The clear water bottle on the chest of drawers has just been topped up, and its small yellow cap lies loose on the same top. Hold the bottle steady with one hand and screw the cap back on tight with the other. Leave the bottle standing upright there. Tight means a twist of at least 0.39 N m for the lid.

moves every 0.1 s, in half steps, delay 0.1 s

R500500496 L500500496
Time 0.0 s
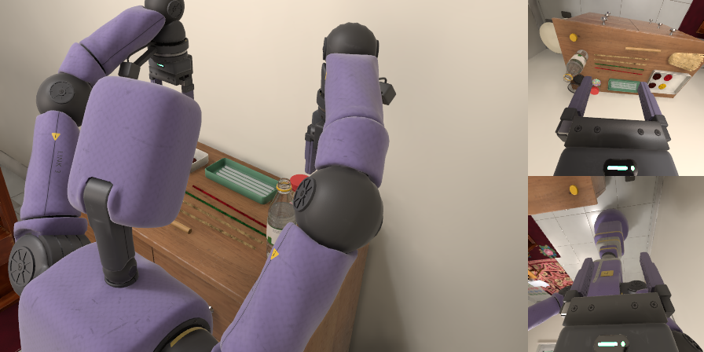C533 R528592392500600500579500438068e520566340 L462594451500600500421500562068e428574414

R503506503504498499500 L508512493500498500500
R509516516512494497500e520512503 L521530487500496500500
R516526530520488496500e535520501 L533550480500492500500e492522523
R525534542527484493500e543528500 L546566475500488500500e494530528
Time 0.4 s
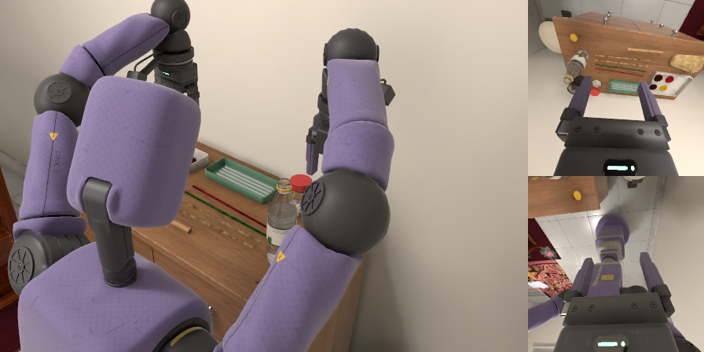C533 R529594395501600506581502441068e521567339 L465599450500600500420500560068e427574415

R528538547529482492500e546534501 L552576475500488500500e506524521
R526540548531482492500e548538500 L554580474500488500500e515526522
R525540546534484493500e542538498 L554580474499486498500e521528524
R523538547534482493500 L556580473501486497500
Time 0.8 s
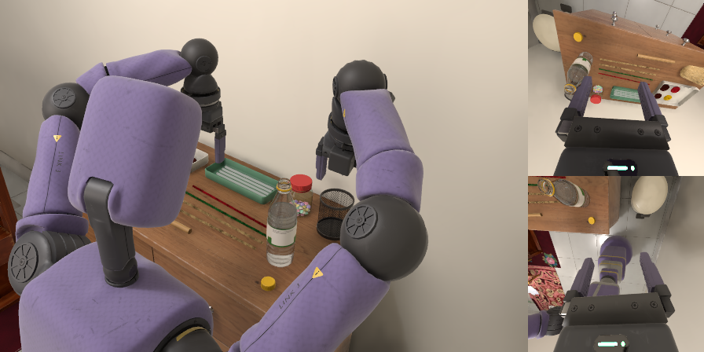C533 R535603406505596528588509454068e531574338 L477616445499600500415500552068e426580420

R521538541531482492500 L556580473500486500500
R518540534531482492500 L554582474500486500500
R515544526533482491500 L554582474499488498500
R510544520533482491500 L556580473499488498500
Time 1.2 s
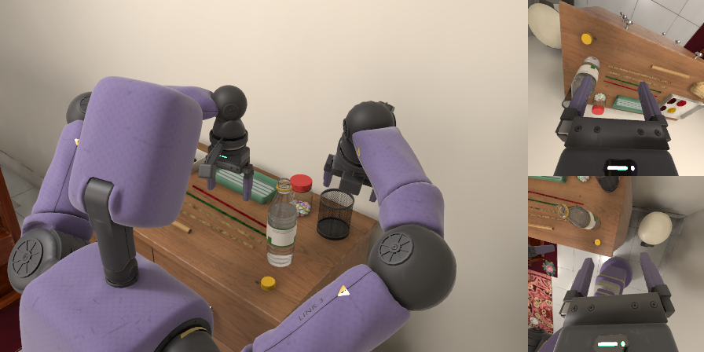C533 R540612415505586551594513469068e538580336 L489634440499600500410499543068e434585423

R504544511531482492500 L557580475502486499500e564528502
R500546500532482494500 L555582476502486499500e566532499
R495550487532482494500 L551582477499488498500e562548503
R487550479531482492500 L546580479499490498500e556560505
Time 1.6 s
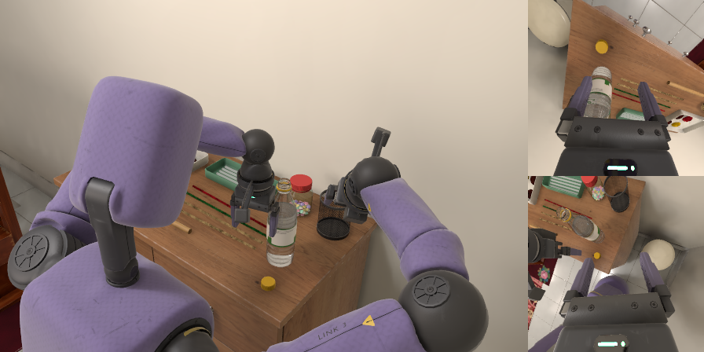C533 R541622417501571571598513485068e545588328 L501653435499600500406499534068e446590424

R483550474529482492500 L534574482501492497500e548554502
R481548473527484493500 L522568489501494497500e536544498
R481540475524486495500 L510558494
R484530481517488495500 L501548497
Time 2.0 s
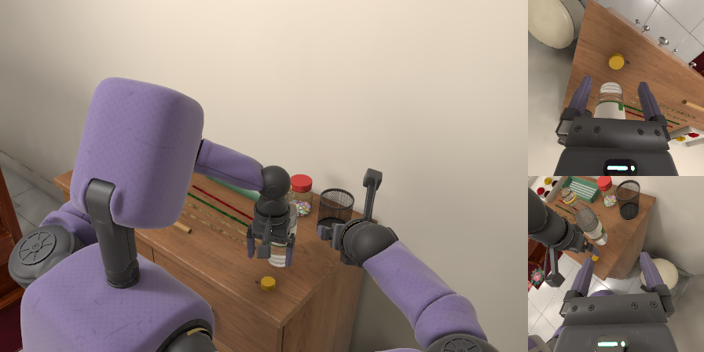C533 R538633411495554584600509500068e550598317 L509669432500600500404500528068e455601424

R489518489509494496500 L497532499500500500500
hold
hold
R497500499500500500500
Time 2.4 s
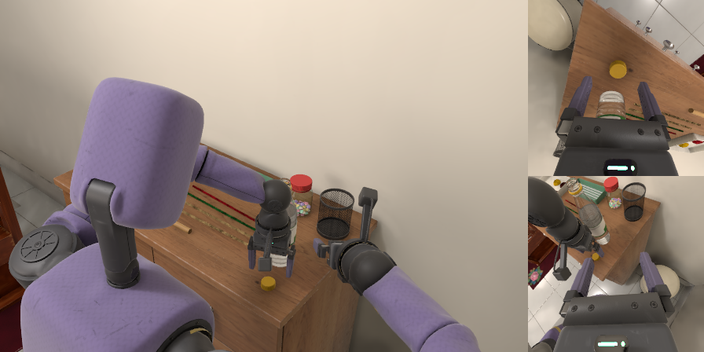C533 R537637410492548587600507505068e551604313 L509674431500600500404500528068e457605425

hold
hold
L493498499
R496498500
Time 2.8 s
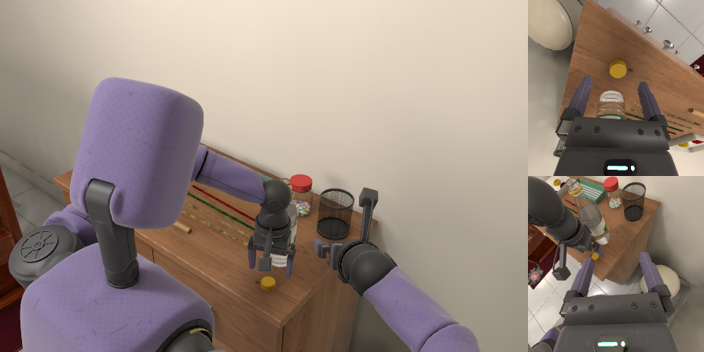C533 R537637410492548587600507505068e551604313 L509674431500600500404500528068e457605425

hold
hold
L497500499500500500478
L496514500
L496528500e503532503
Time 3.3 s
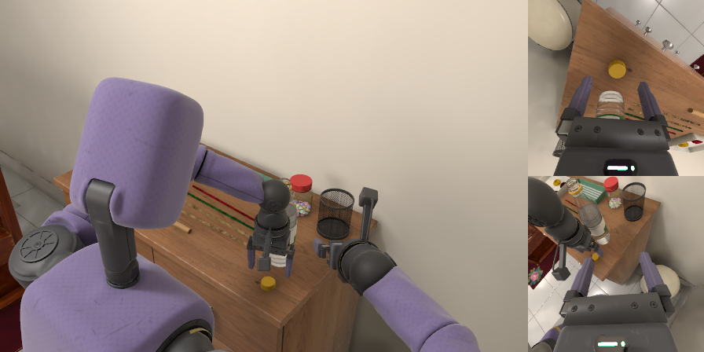C533 R537637410492548587600507505068e551604313 L509675431500600500404500528065e457605425

L496534500
L494532500
L496528500
L497522499
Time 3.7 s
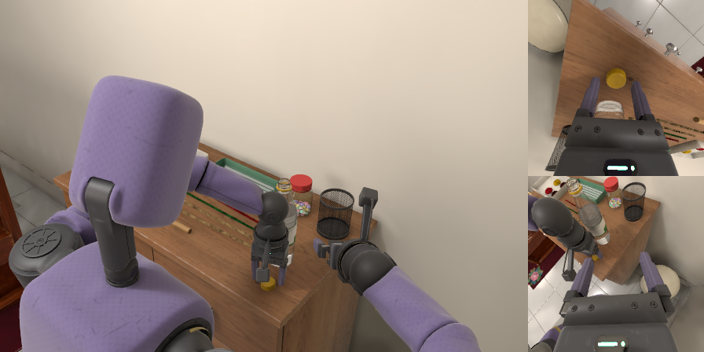C533 R537637410492548587600507505068e551604313 L508682432500600500404500528046e457610425

L497512499
hold
hold
L497498499499500498460
L496498500499500498460
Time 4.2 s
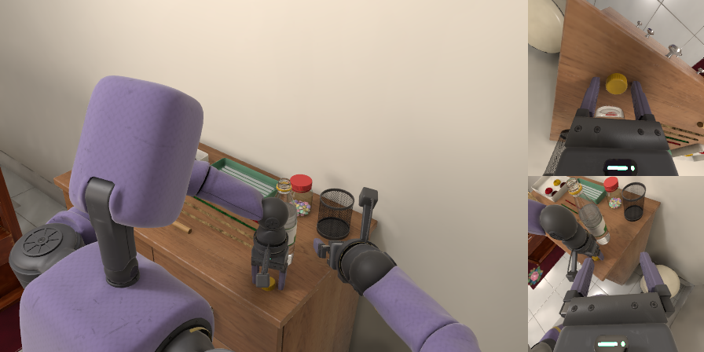C533 R537637410492548587600507505068e551604313 L508685432500600500404500528046e458612425

L495498498500500500460
hold
L497494499502496499500
L497476499502484499500
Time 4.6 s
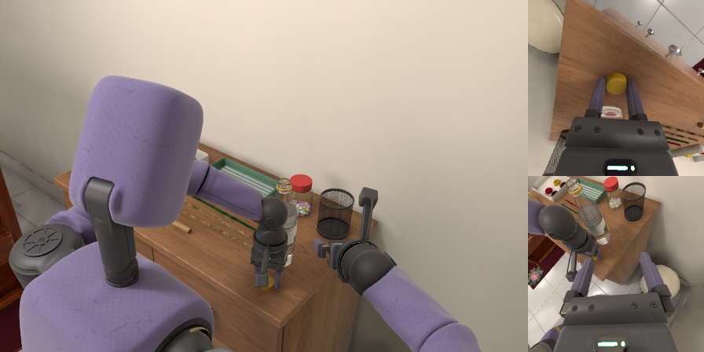C533 R537637410492548587600507505068e551604313 L508685432500600500404500528030e457612425

L497454499500470500500
L495434493498456501500
L492418490500444500500
L490410487500436500500e487444490
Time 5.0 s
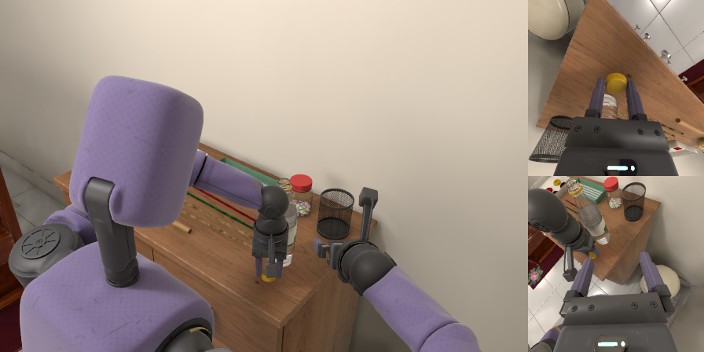C533 R537637410492548587600507505068e551604313 L508676431500600500400500507030e456606426

L490406485500434500500e490442485
L487404488500434500500e488448486
L485406495498434501500e485454484
L482408503498434501500e484458483
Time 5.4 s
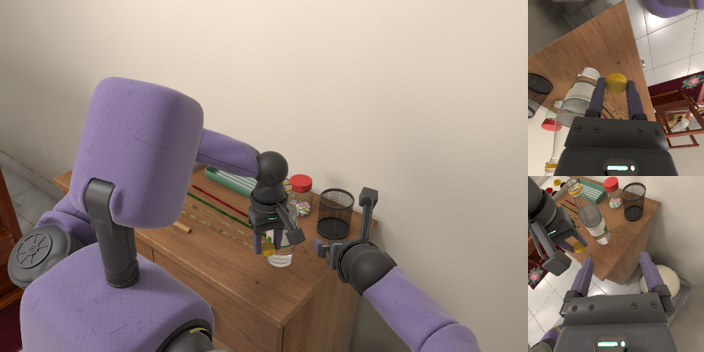C533 R537637410492548587600507505068e551604313 L506655429500600501409501458030e451593423

L480408508500434500500
L480412510500438500500
L480420510500444500500
L484438509500456500500
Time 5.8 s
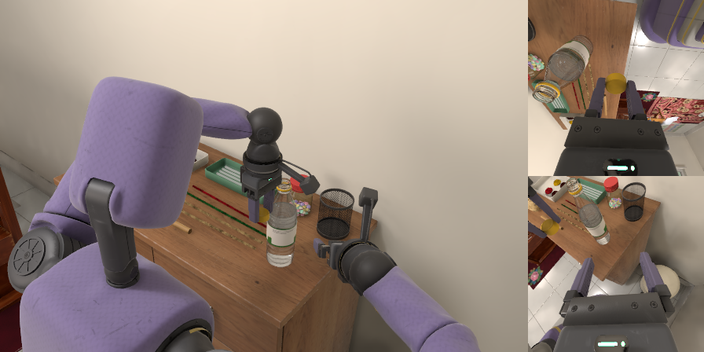C533 R537637410492548587600507505068e551604313 L503635430500600500440500420030e447584419

R498502501 L488458507500470500500
R498518505504498499500 L493480503500484500500
R494536513507496497500 L496494500
R481550527510494498500
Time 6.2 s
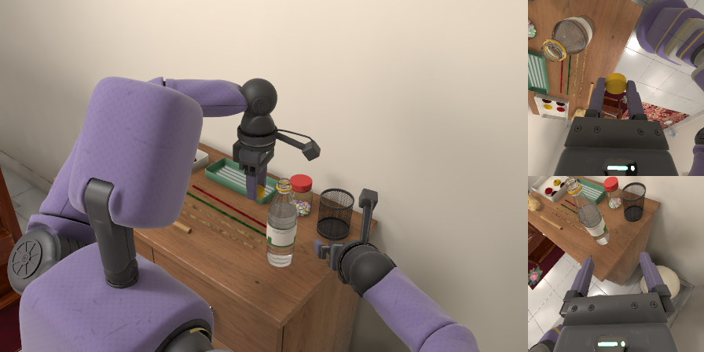C533 R537638410492547588600507506068e551605314 L501625432501600500461500408030e446580417

R466558539512492497500
R450552548514492497500
R442542554516492496500e494592561
R439534557514492497500e483596561
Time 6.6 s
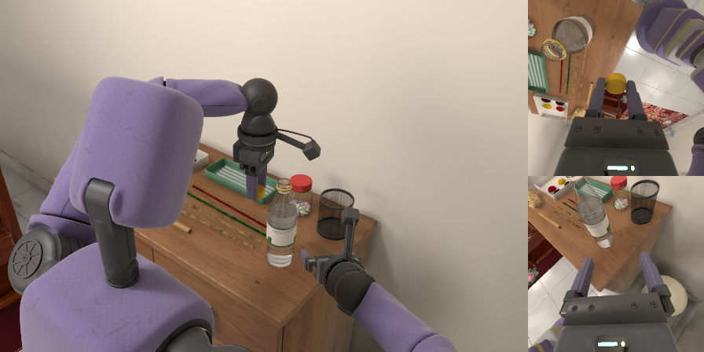C533 R531650419488540591599504512068e553619323 L501625432501600500461500408030e446580417

R443530557512494497500e475588560
R455526555509496496500e470572555
R468522550506498498500e468554550
R480516542e473536541
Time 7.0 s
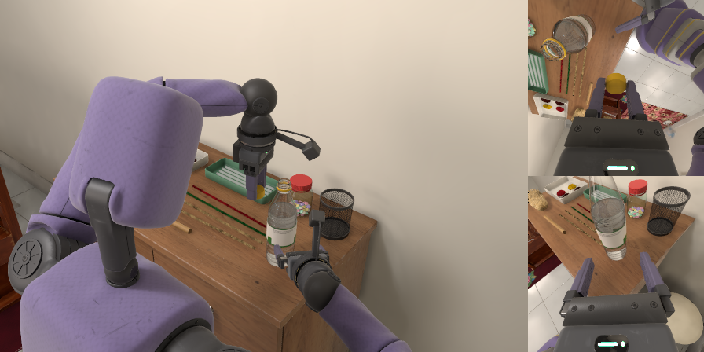C533 R520657432484532593599500517068e548637335 L501625432501600500461500408030e445580417

R487510533502500499500e479522534
R492504518e489510522
Re496502510
hold
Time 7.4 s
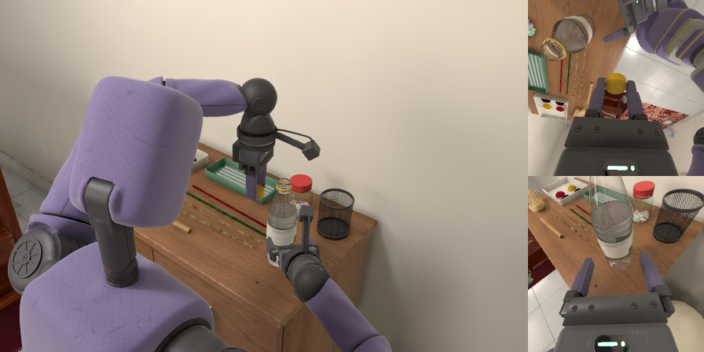C533 R517660439484531594599500517068e544643342 L501625432501600500461500408030e445580417

hold
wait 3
R497498497 L499500498
hold
hold
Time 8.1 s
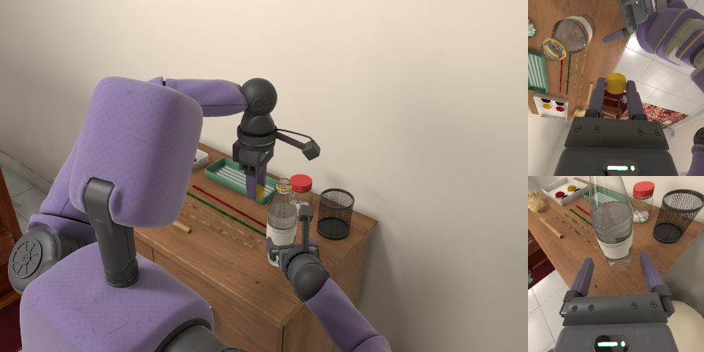C533 R517660439484531594599500517068e544643342 L501625432501600500461500408030e446580417

hold
R495498515
R492498533
R490498541
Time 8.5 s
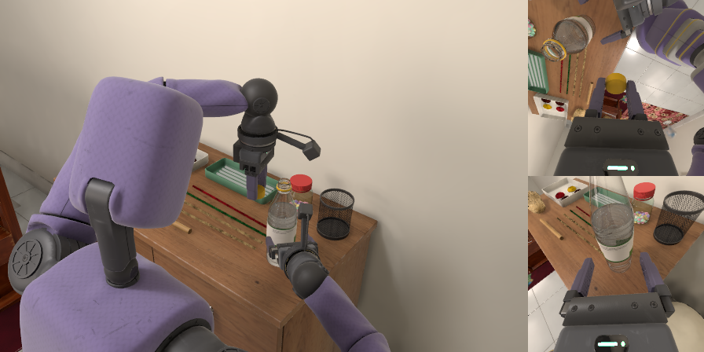C533 R517660442484531594599500517068e543643343 L501625432501600500461500408030e446580417

R490498539
R490498539
R492498538
R492498533
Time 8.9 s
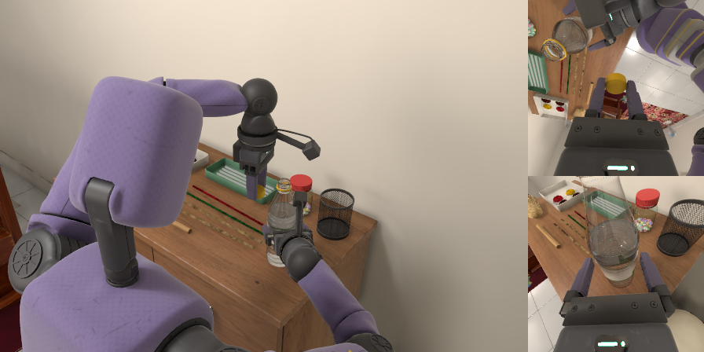C533 R515660451484531594599500517068e540642352 L501626432501600500461500408030e446580417

R493498526
R495496515500500500500
hold
hold
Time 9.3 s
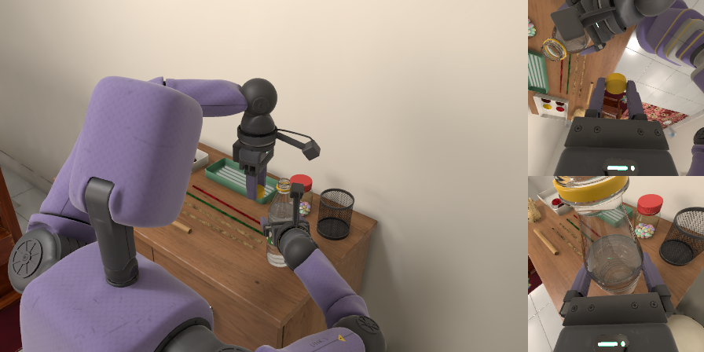C533 R514660457484531594598500517068e536640358 L501626432501600500461500408030e446580417

R499500496500500500495
R499500496
hold
hold
R499498496501500502495
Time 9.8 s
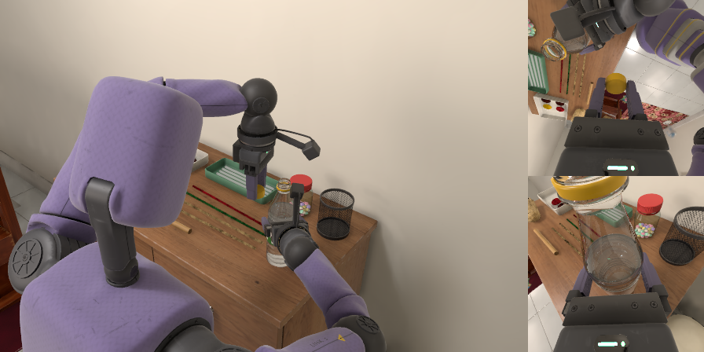C533 R514660457484531594598500517064e536639358 L501626432501600500461500408030e446580417

hold
R499498496500500500500
R497498497500500500495
hold
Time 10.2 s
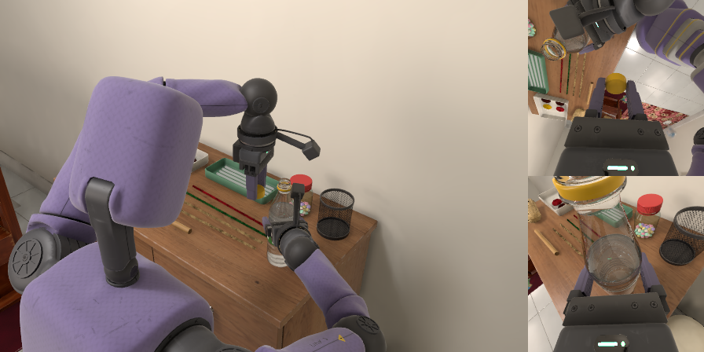C533 R514660457484531594598500517061e536639358 L501626432501600500461500408030e446580417

R499498496500500500505
hold
R498498494500500500505
hold
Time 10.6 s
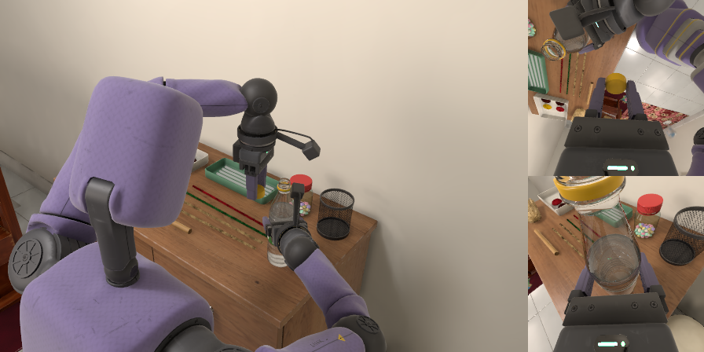C533 R514660457484531594599500517059e536639358 L501626432501600500461500408030e446580417

hold
R499498496500500500505
hold
R496488495
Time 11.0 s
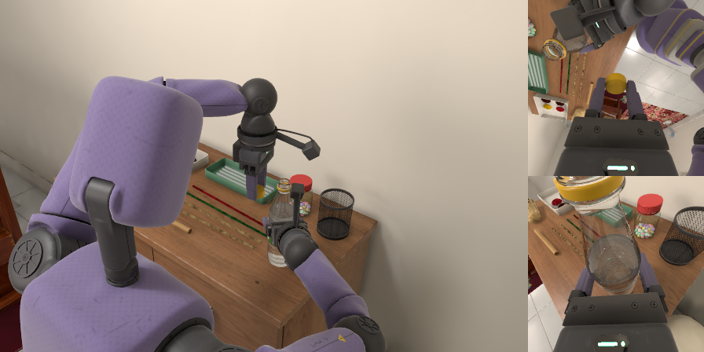C533 R514660457484531594599500517059e536640358 L501626432501600500461500408030e446580417

R495468493
R484462483 L501500504500496500500
R469474465 L508500514500488500500
R465494462 L516500528502478499500
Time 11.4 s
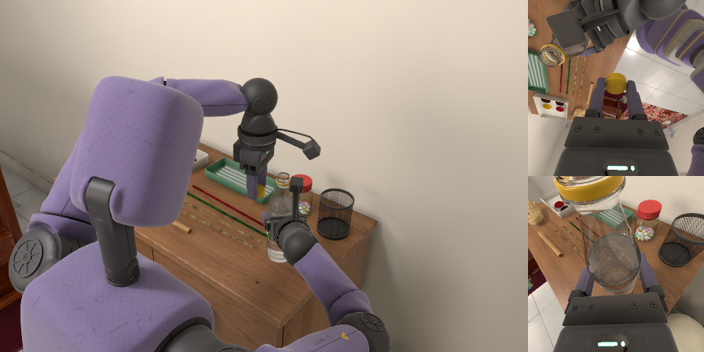C533 R513656455484531594599500517059e538638357 L501626433501600499462500407030e446580417

R476516473 L523502540503470501500
R486526486 L525504546501470502500
R495524493 L523504540500472500500
R498514494 L515506526502478499500
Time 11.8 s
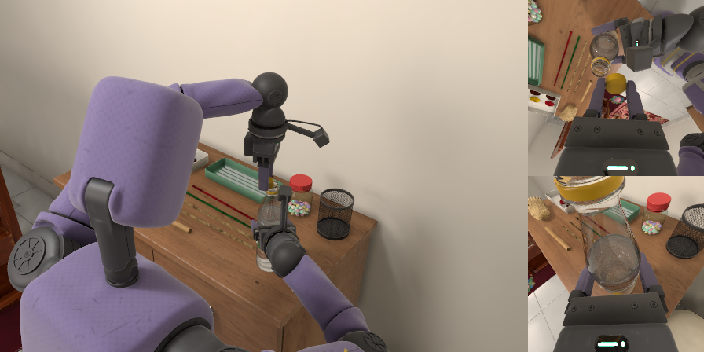C533 R508659450484531594599500517059e537644353 L507626443500600499484499401030e458588416

R496504495 L504514511
L498514501502496499500
hold
hold
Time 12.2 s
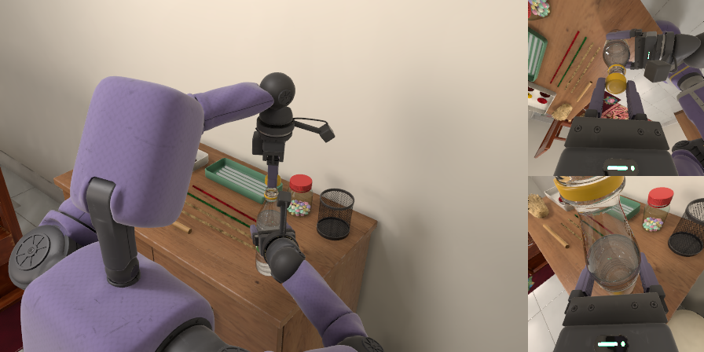C533 R508660450484531594599500517059e537645353 L509628446500600500492500400030e461590416

hold
hold
hold
L493502492
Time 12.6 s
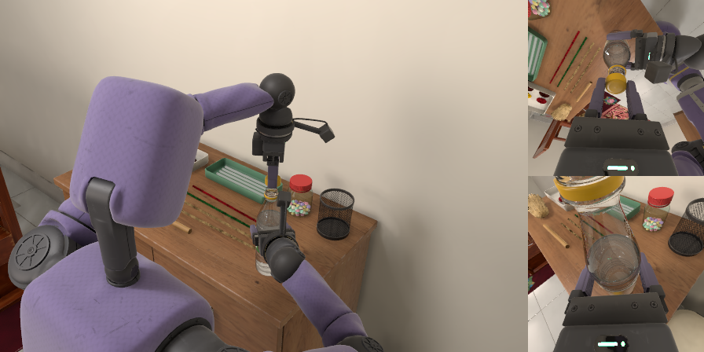C533 R507660450484531594599500517059e537645353 L509628446500600500492500400030e461590416

hold
hold
hold
L495504493
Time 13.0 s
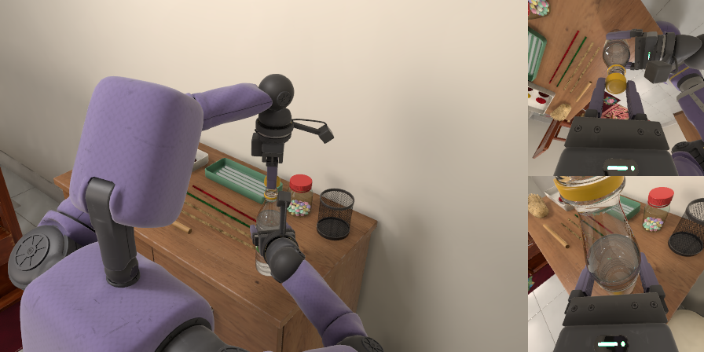C533 R507660450484531594599500517059e537645353 L508629446500600500492500400030e460590416

L494508491
L493510494
L494512496
L496512495
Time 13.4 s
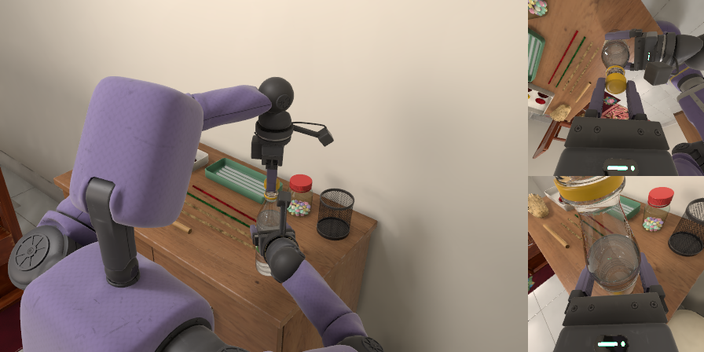C533 R507660450484531594599500517059e537645353 L508630446500600500492500400030e459590417

L496512495
hold
L496502495
hold
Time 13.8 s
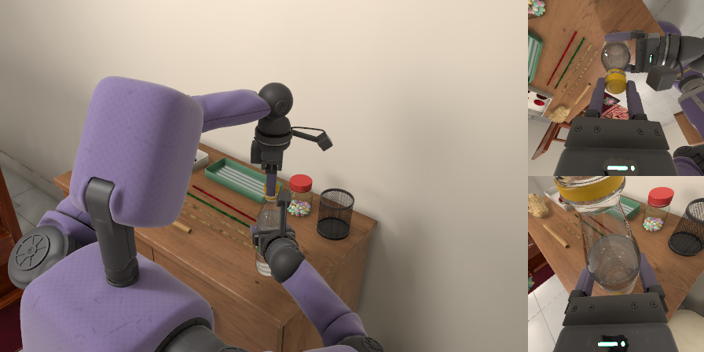C533 R507660450484531594599500517059e537645353 L508633445500600500492500400030e458590418

hold
hold
L496504495
L496508495500506500500
L496508495500542500500
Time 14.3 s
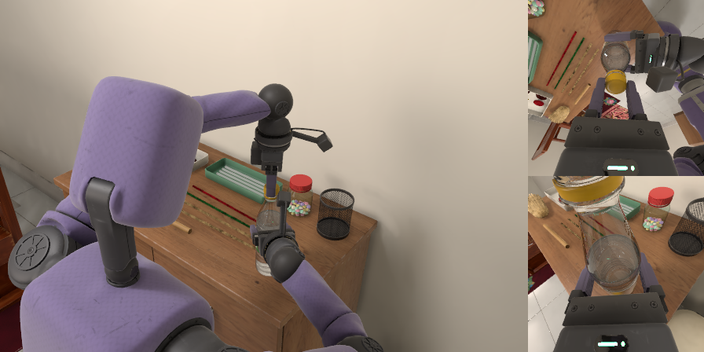C533 R507660450484531594599500517059e537645353 L508633445500600500491500400030e458590418

L496508495500582500500
R499498498 L497506497498598501500
L497504497499600503500
L496504495500602500500
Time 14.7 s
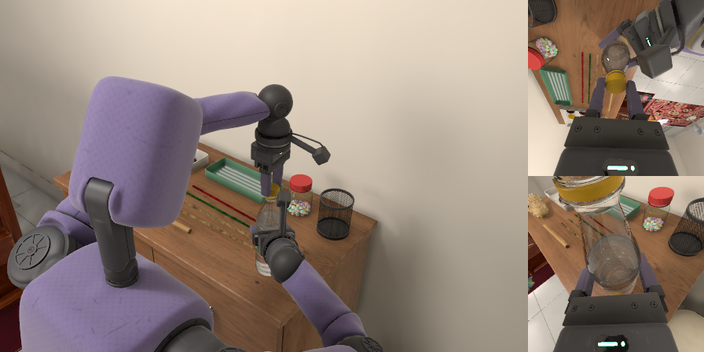C533 R507660450484531594598500517059e537645353 L508633446500600500437500422030e458592419

L496504495500602500500
L496502495498602501500
L496502495498602501500
L494502496500602500500
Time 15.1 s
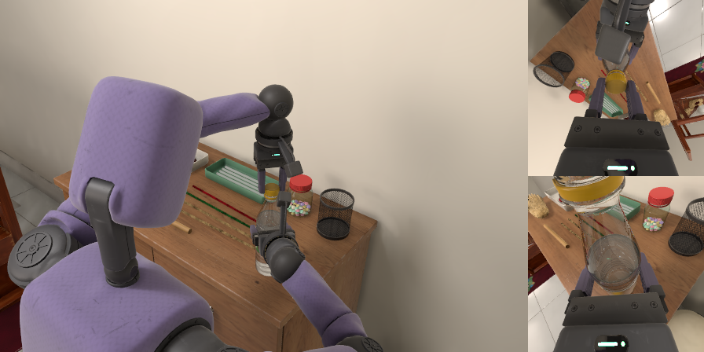C533 R507660450484531594599500517059e537645353 L508633446500600500401500488030e458594420

L495504493500600500500
L496504495501600502500
L496502495499600503500
L496502495498602501500
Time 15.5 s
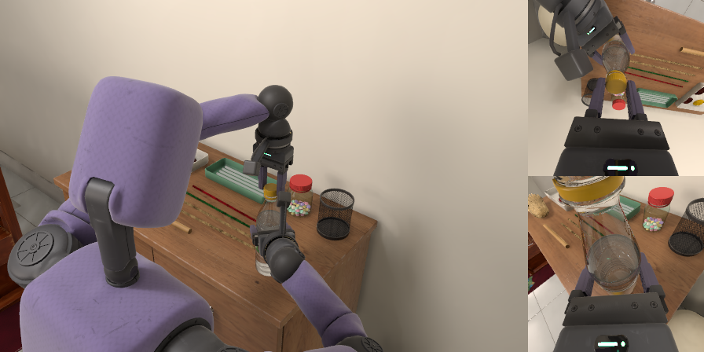C533 R507660450484531594598500517059e537645353 L508634445500600500420500560030e457596421

L494504496500602500500
L494504496500600500500
L496502495501600502500
L496502495501602502500
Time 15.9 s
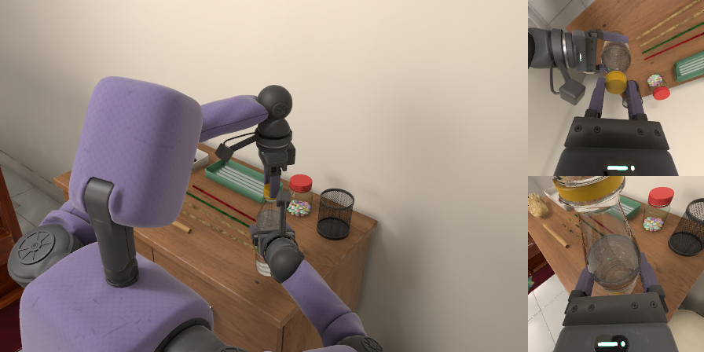C533 R507660450484531594599500517059e537645353 L508634446501600500484500599030e457597422

L496504495498602501500
L494504496498600501500
L496502495500598500500
L496502495500586500500
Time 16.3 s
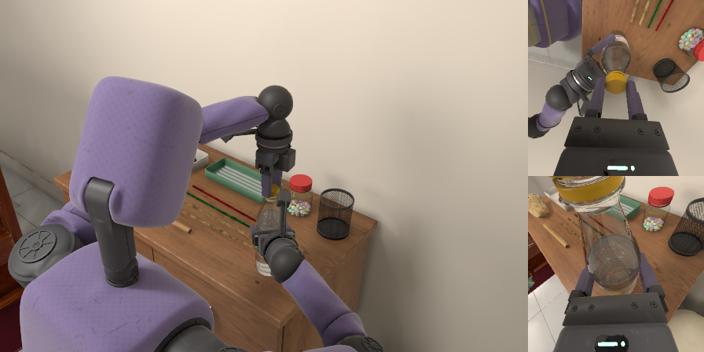C533 R507660450484531594598500517059e537645353 L508634446500600500557500582030e458599422

L496504495500570500500
L496504495500552500500
L496504495501540502500
L496502495499536503500
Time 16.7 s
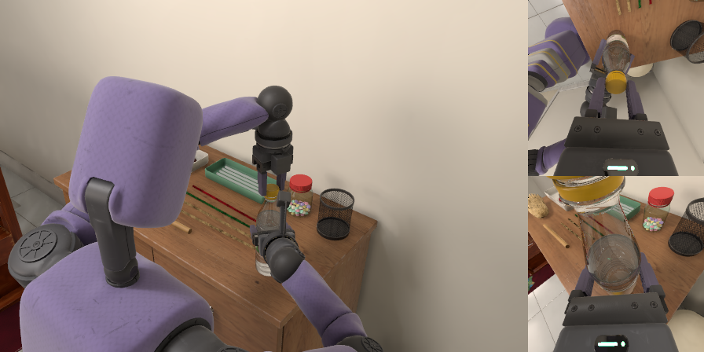C533 R507660450484531594599500517059e537645353 L508634445500600500589499546030e457600423

L496502495498534501500
L494504496500534500500
L494504496500534500500
L496502495498536501500
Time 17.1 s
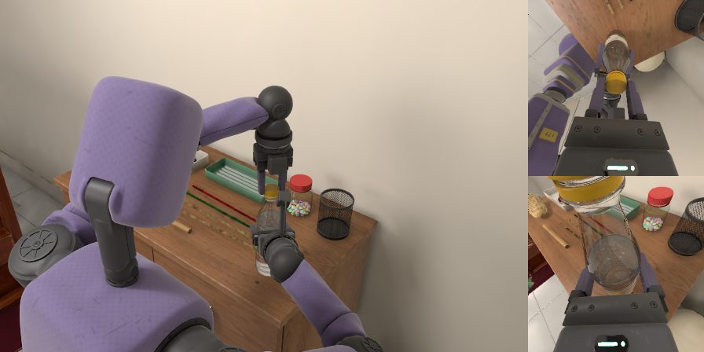C533 R507660450484531594599500517059e537645353 L508634446501600500598499522030e458600423

L496504495501536502500
R499498496500498500505 L496504495501536502500
R499498496500498500505 L494504496500536500500
L495504498500536500500
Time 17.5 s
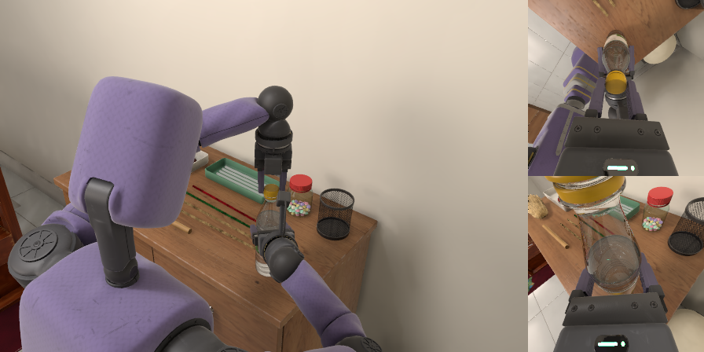C533 R507660450485531594599500516058e537645353 L508634445500600500600500496030e458601423

L497504497501536502500
L496504495501538502500
L496502495500538500500
L495502498500530500500
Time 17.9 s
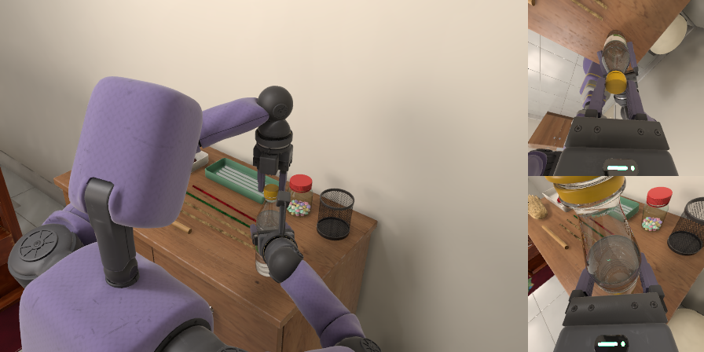C533 R507660450485531594599500515058e537645353 L508634445501600500596499472030e458601423

L494504496501522502500
L496504495501516502500
L496504495501516502500
L494504496501516502500
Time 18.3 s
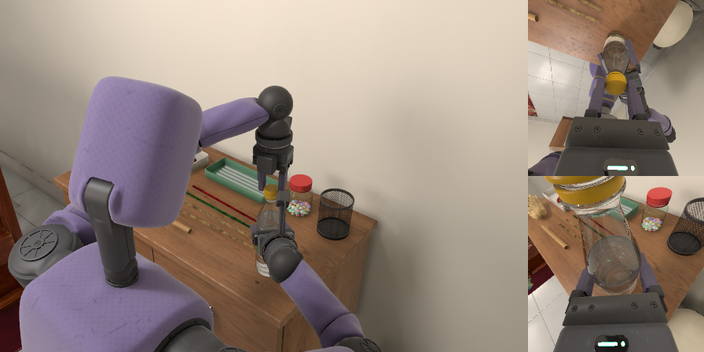C533 R508660450485531594599500515058e536645353 L508634445500600500591500459031e458601423

L494504496500516500500
L494504496500524500500
L494504496501534502500
L496502495501538502500
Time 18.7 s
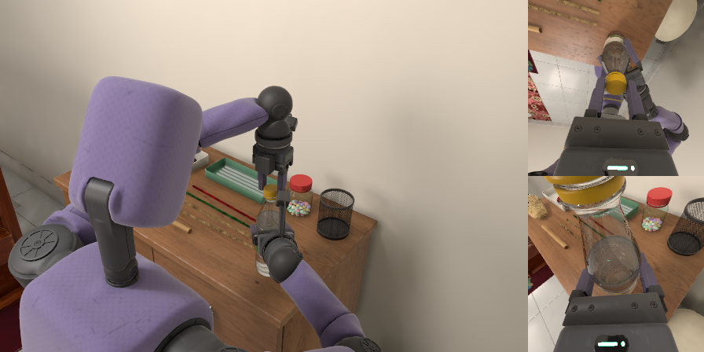C533 R507660450485531594599499516058e537645353 L508634446501600500585500447031e458601423

L496502495501538502500
L494504496498528501500
R499496496500500500500 L496498495500500500500
hold
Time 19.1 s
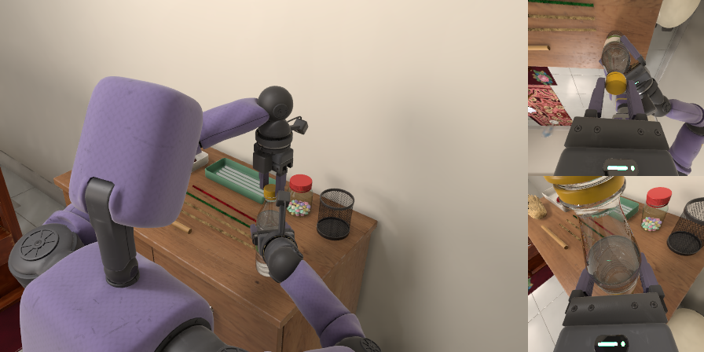C533 R508660450486531594599499515058e536645353 L508634446500600500574499432030e458602423

hold
hold
hold
R499498496500502500511 L496500495502498499521
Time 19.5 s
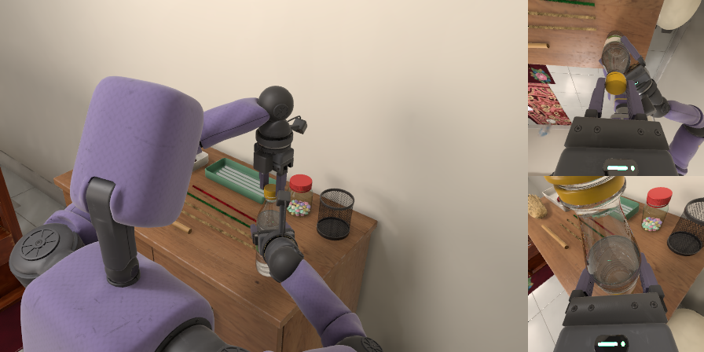C533 R508660450485531594599500516057e537645353 L508634445500600500575500434030e458602423

hold
R499498498
L498500494500500500500
L499500496
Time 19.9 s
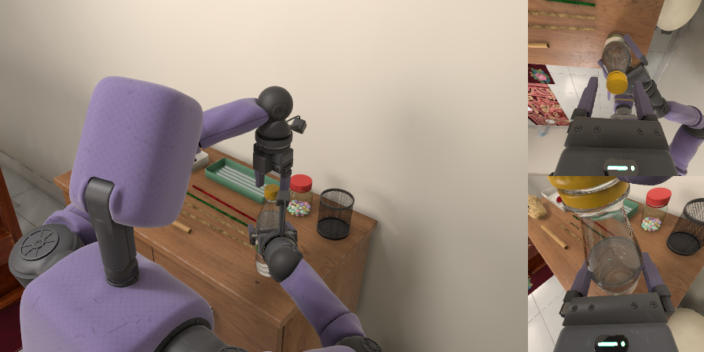C533 R508660450486531594599500515068e537645353 L508634445501600501576500434051e458602423

R500498483 L497488497
R504498462 L496470495
R508496445 L490460496
R509494436e518516448 L478460498
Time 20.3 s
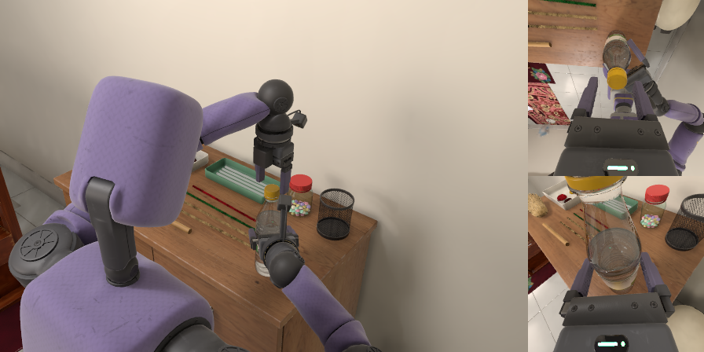C533 R508660445486531594599500515068e538646350 L508630446500600501575500434051e459600422

R512490433e519512441 L457464506
R516482429 L434468514
R521476425 L423468518e443482519
R522474422 L423470518e444474510
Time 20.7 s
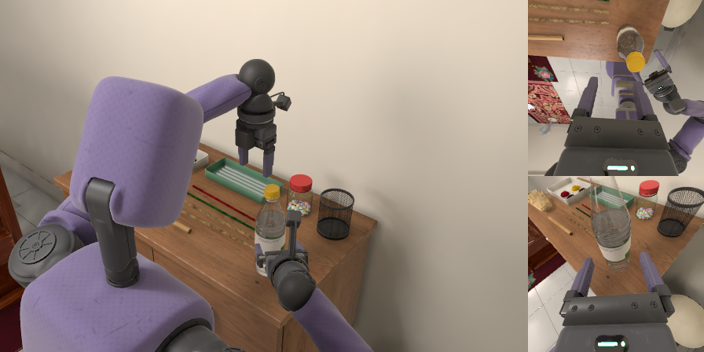C533 R512657429486531594599500515068e543647337 L498622448501600501575500434051e452597424

R520474432 L434474514e457480506
R516480448 L452480511e475488502
R509488468 L472488505e491492499
hold
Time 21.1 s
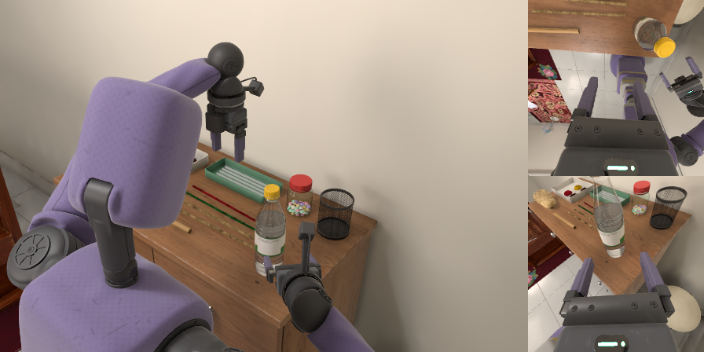C533 R516652416486531594599500515068e548642323 L486617452501600501575500434051e441592426

hold
hold
L497500497
hold
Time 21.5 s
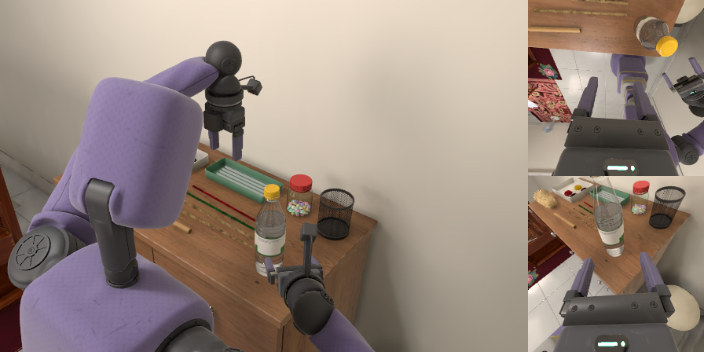C533 R516652416486531594599500515068e548641321 L485617452500600501575500434051e440591426

hold
hold
hold
hold
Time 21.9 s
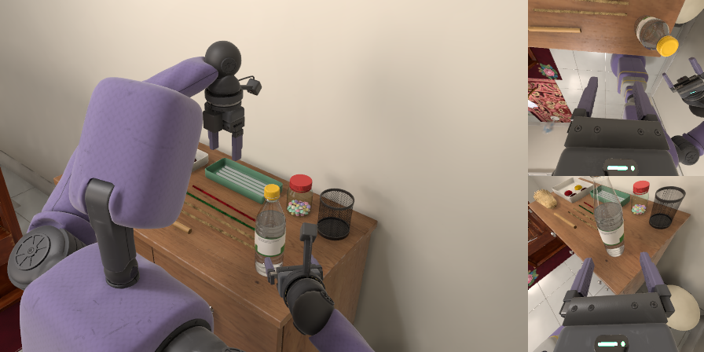C533 R516652416486531594599500515068e548641321 L485617452500600501575500434051e440591426

hold
hold
hold
hold
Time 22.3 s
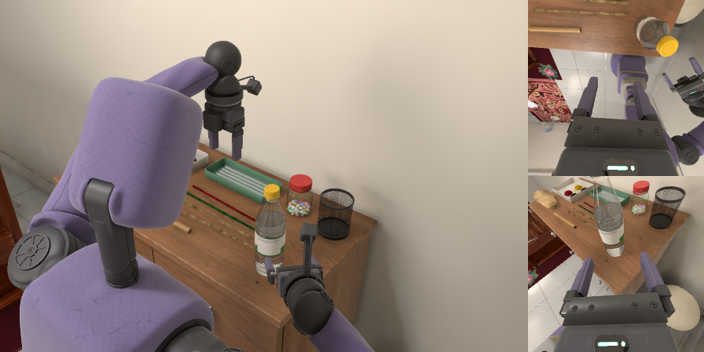C533 R516652416486531594599500515068e548641321 L485617452500600501575500434051e440591426

done
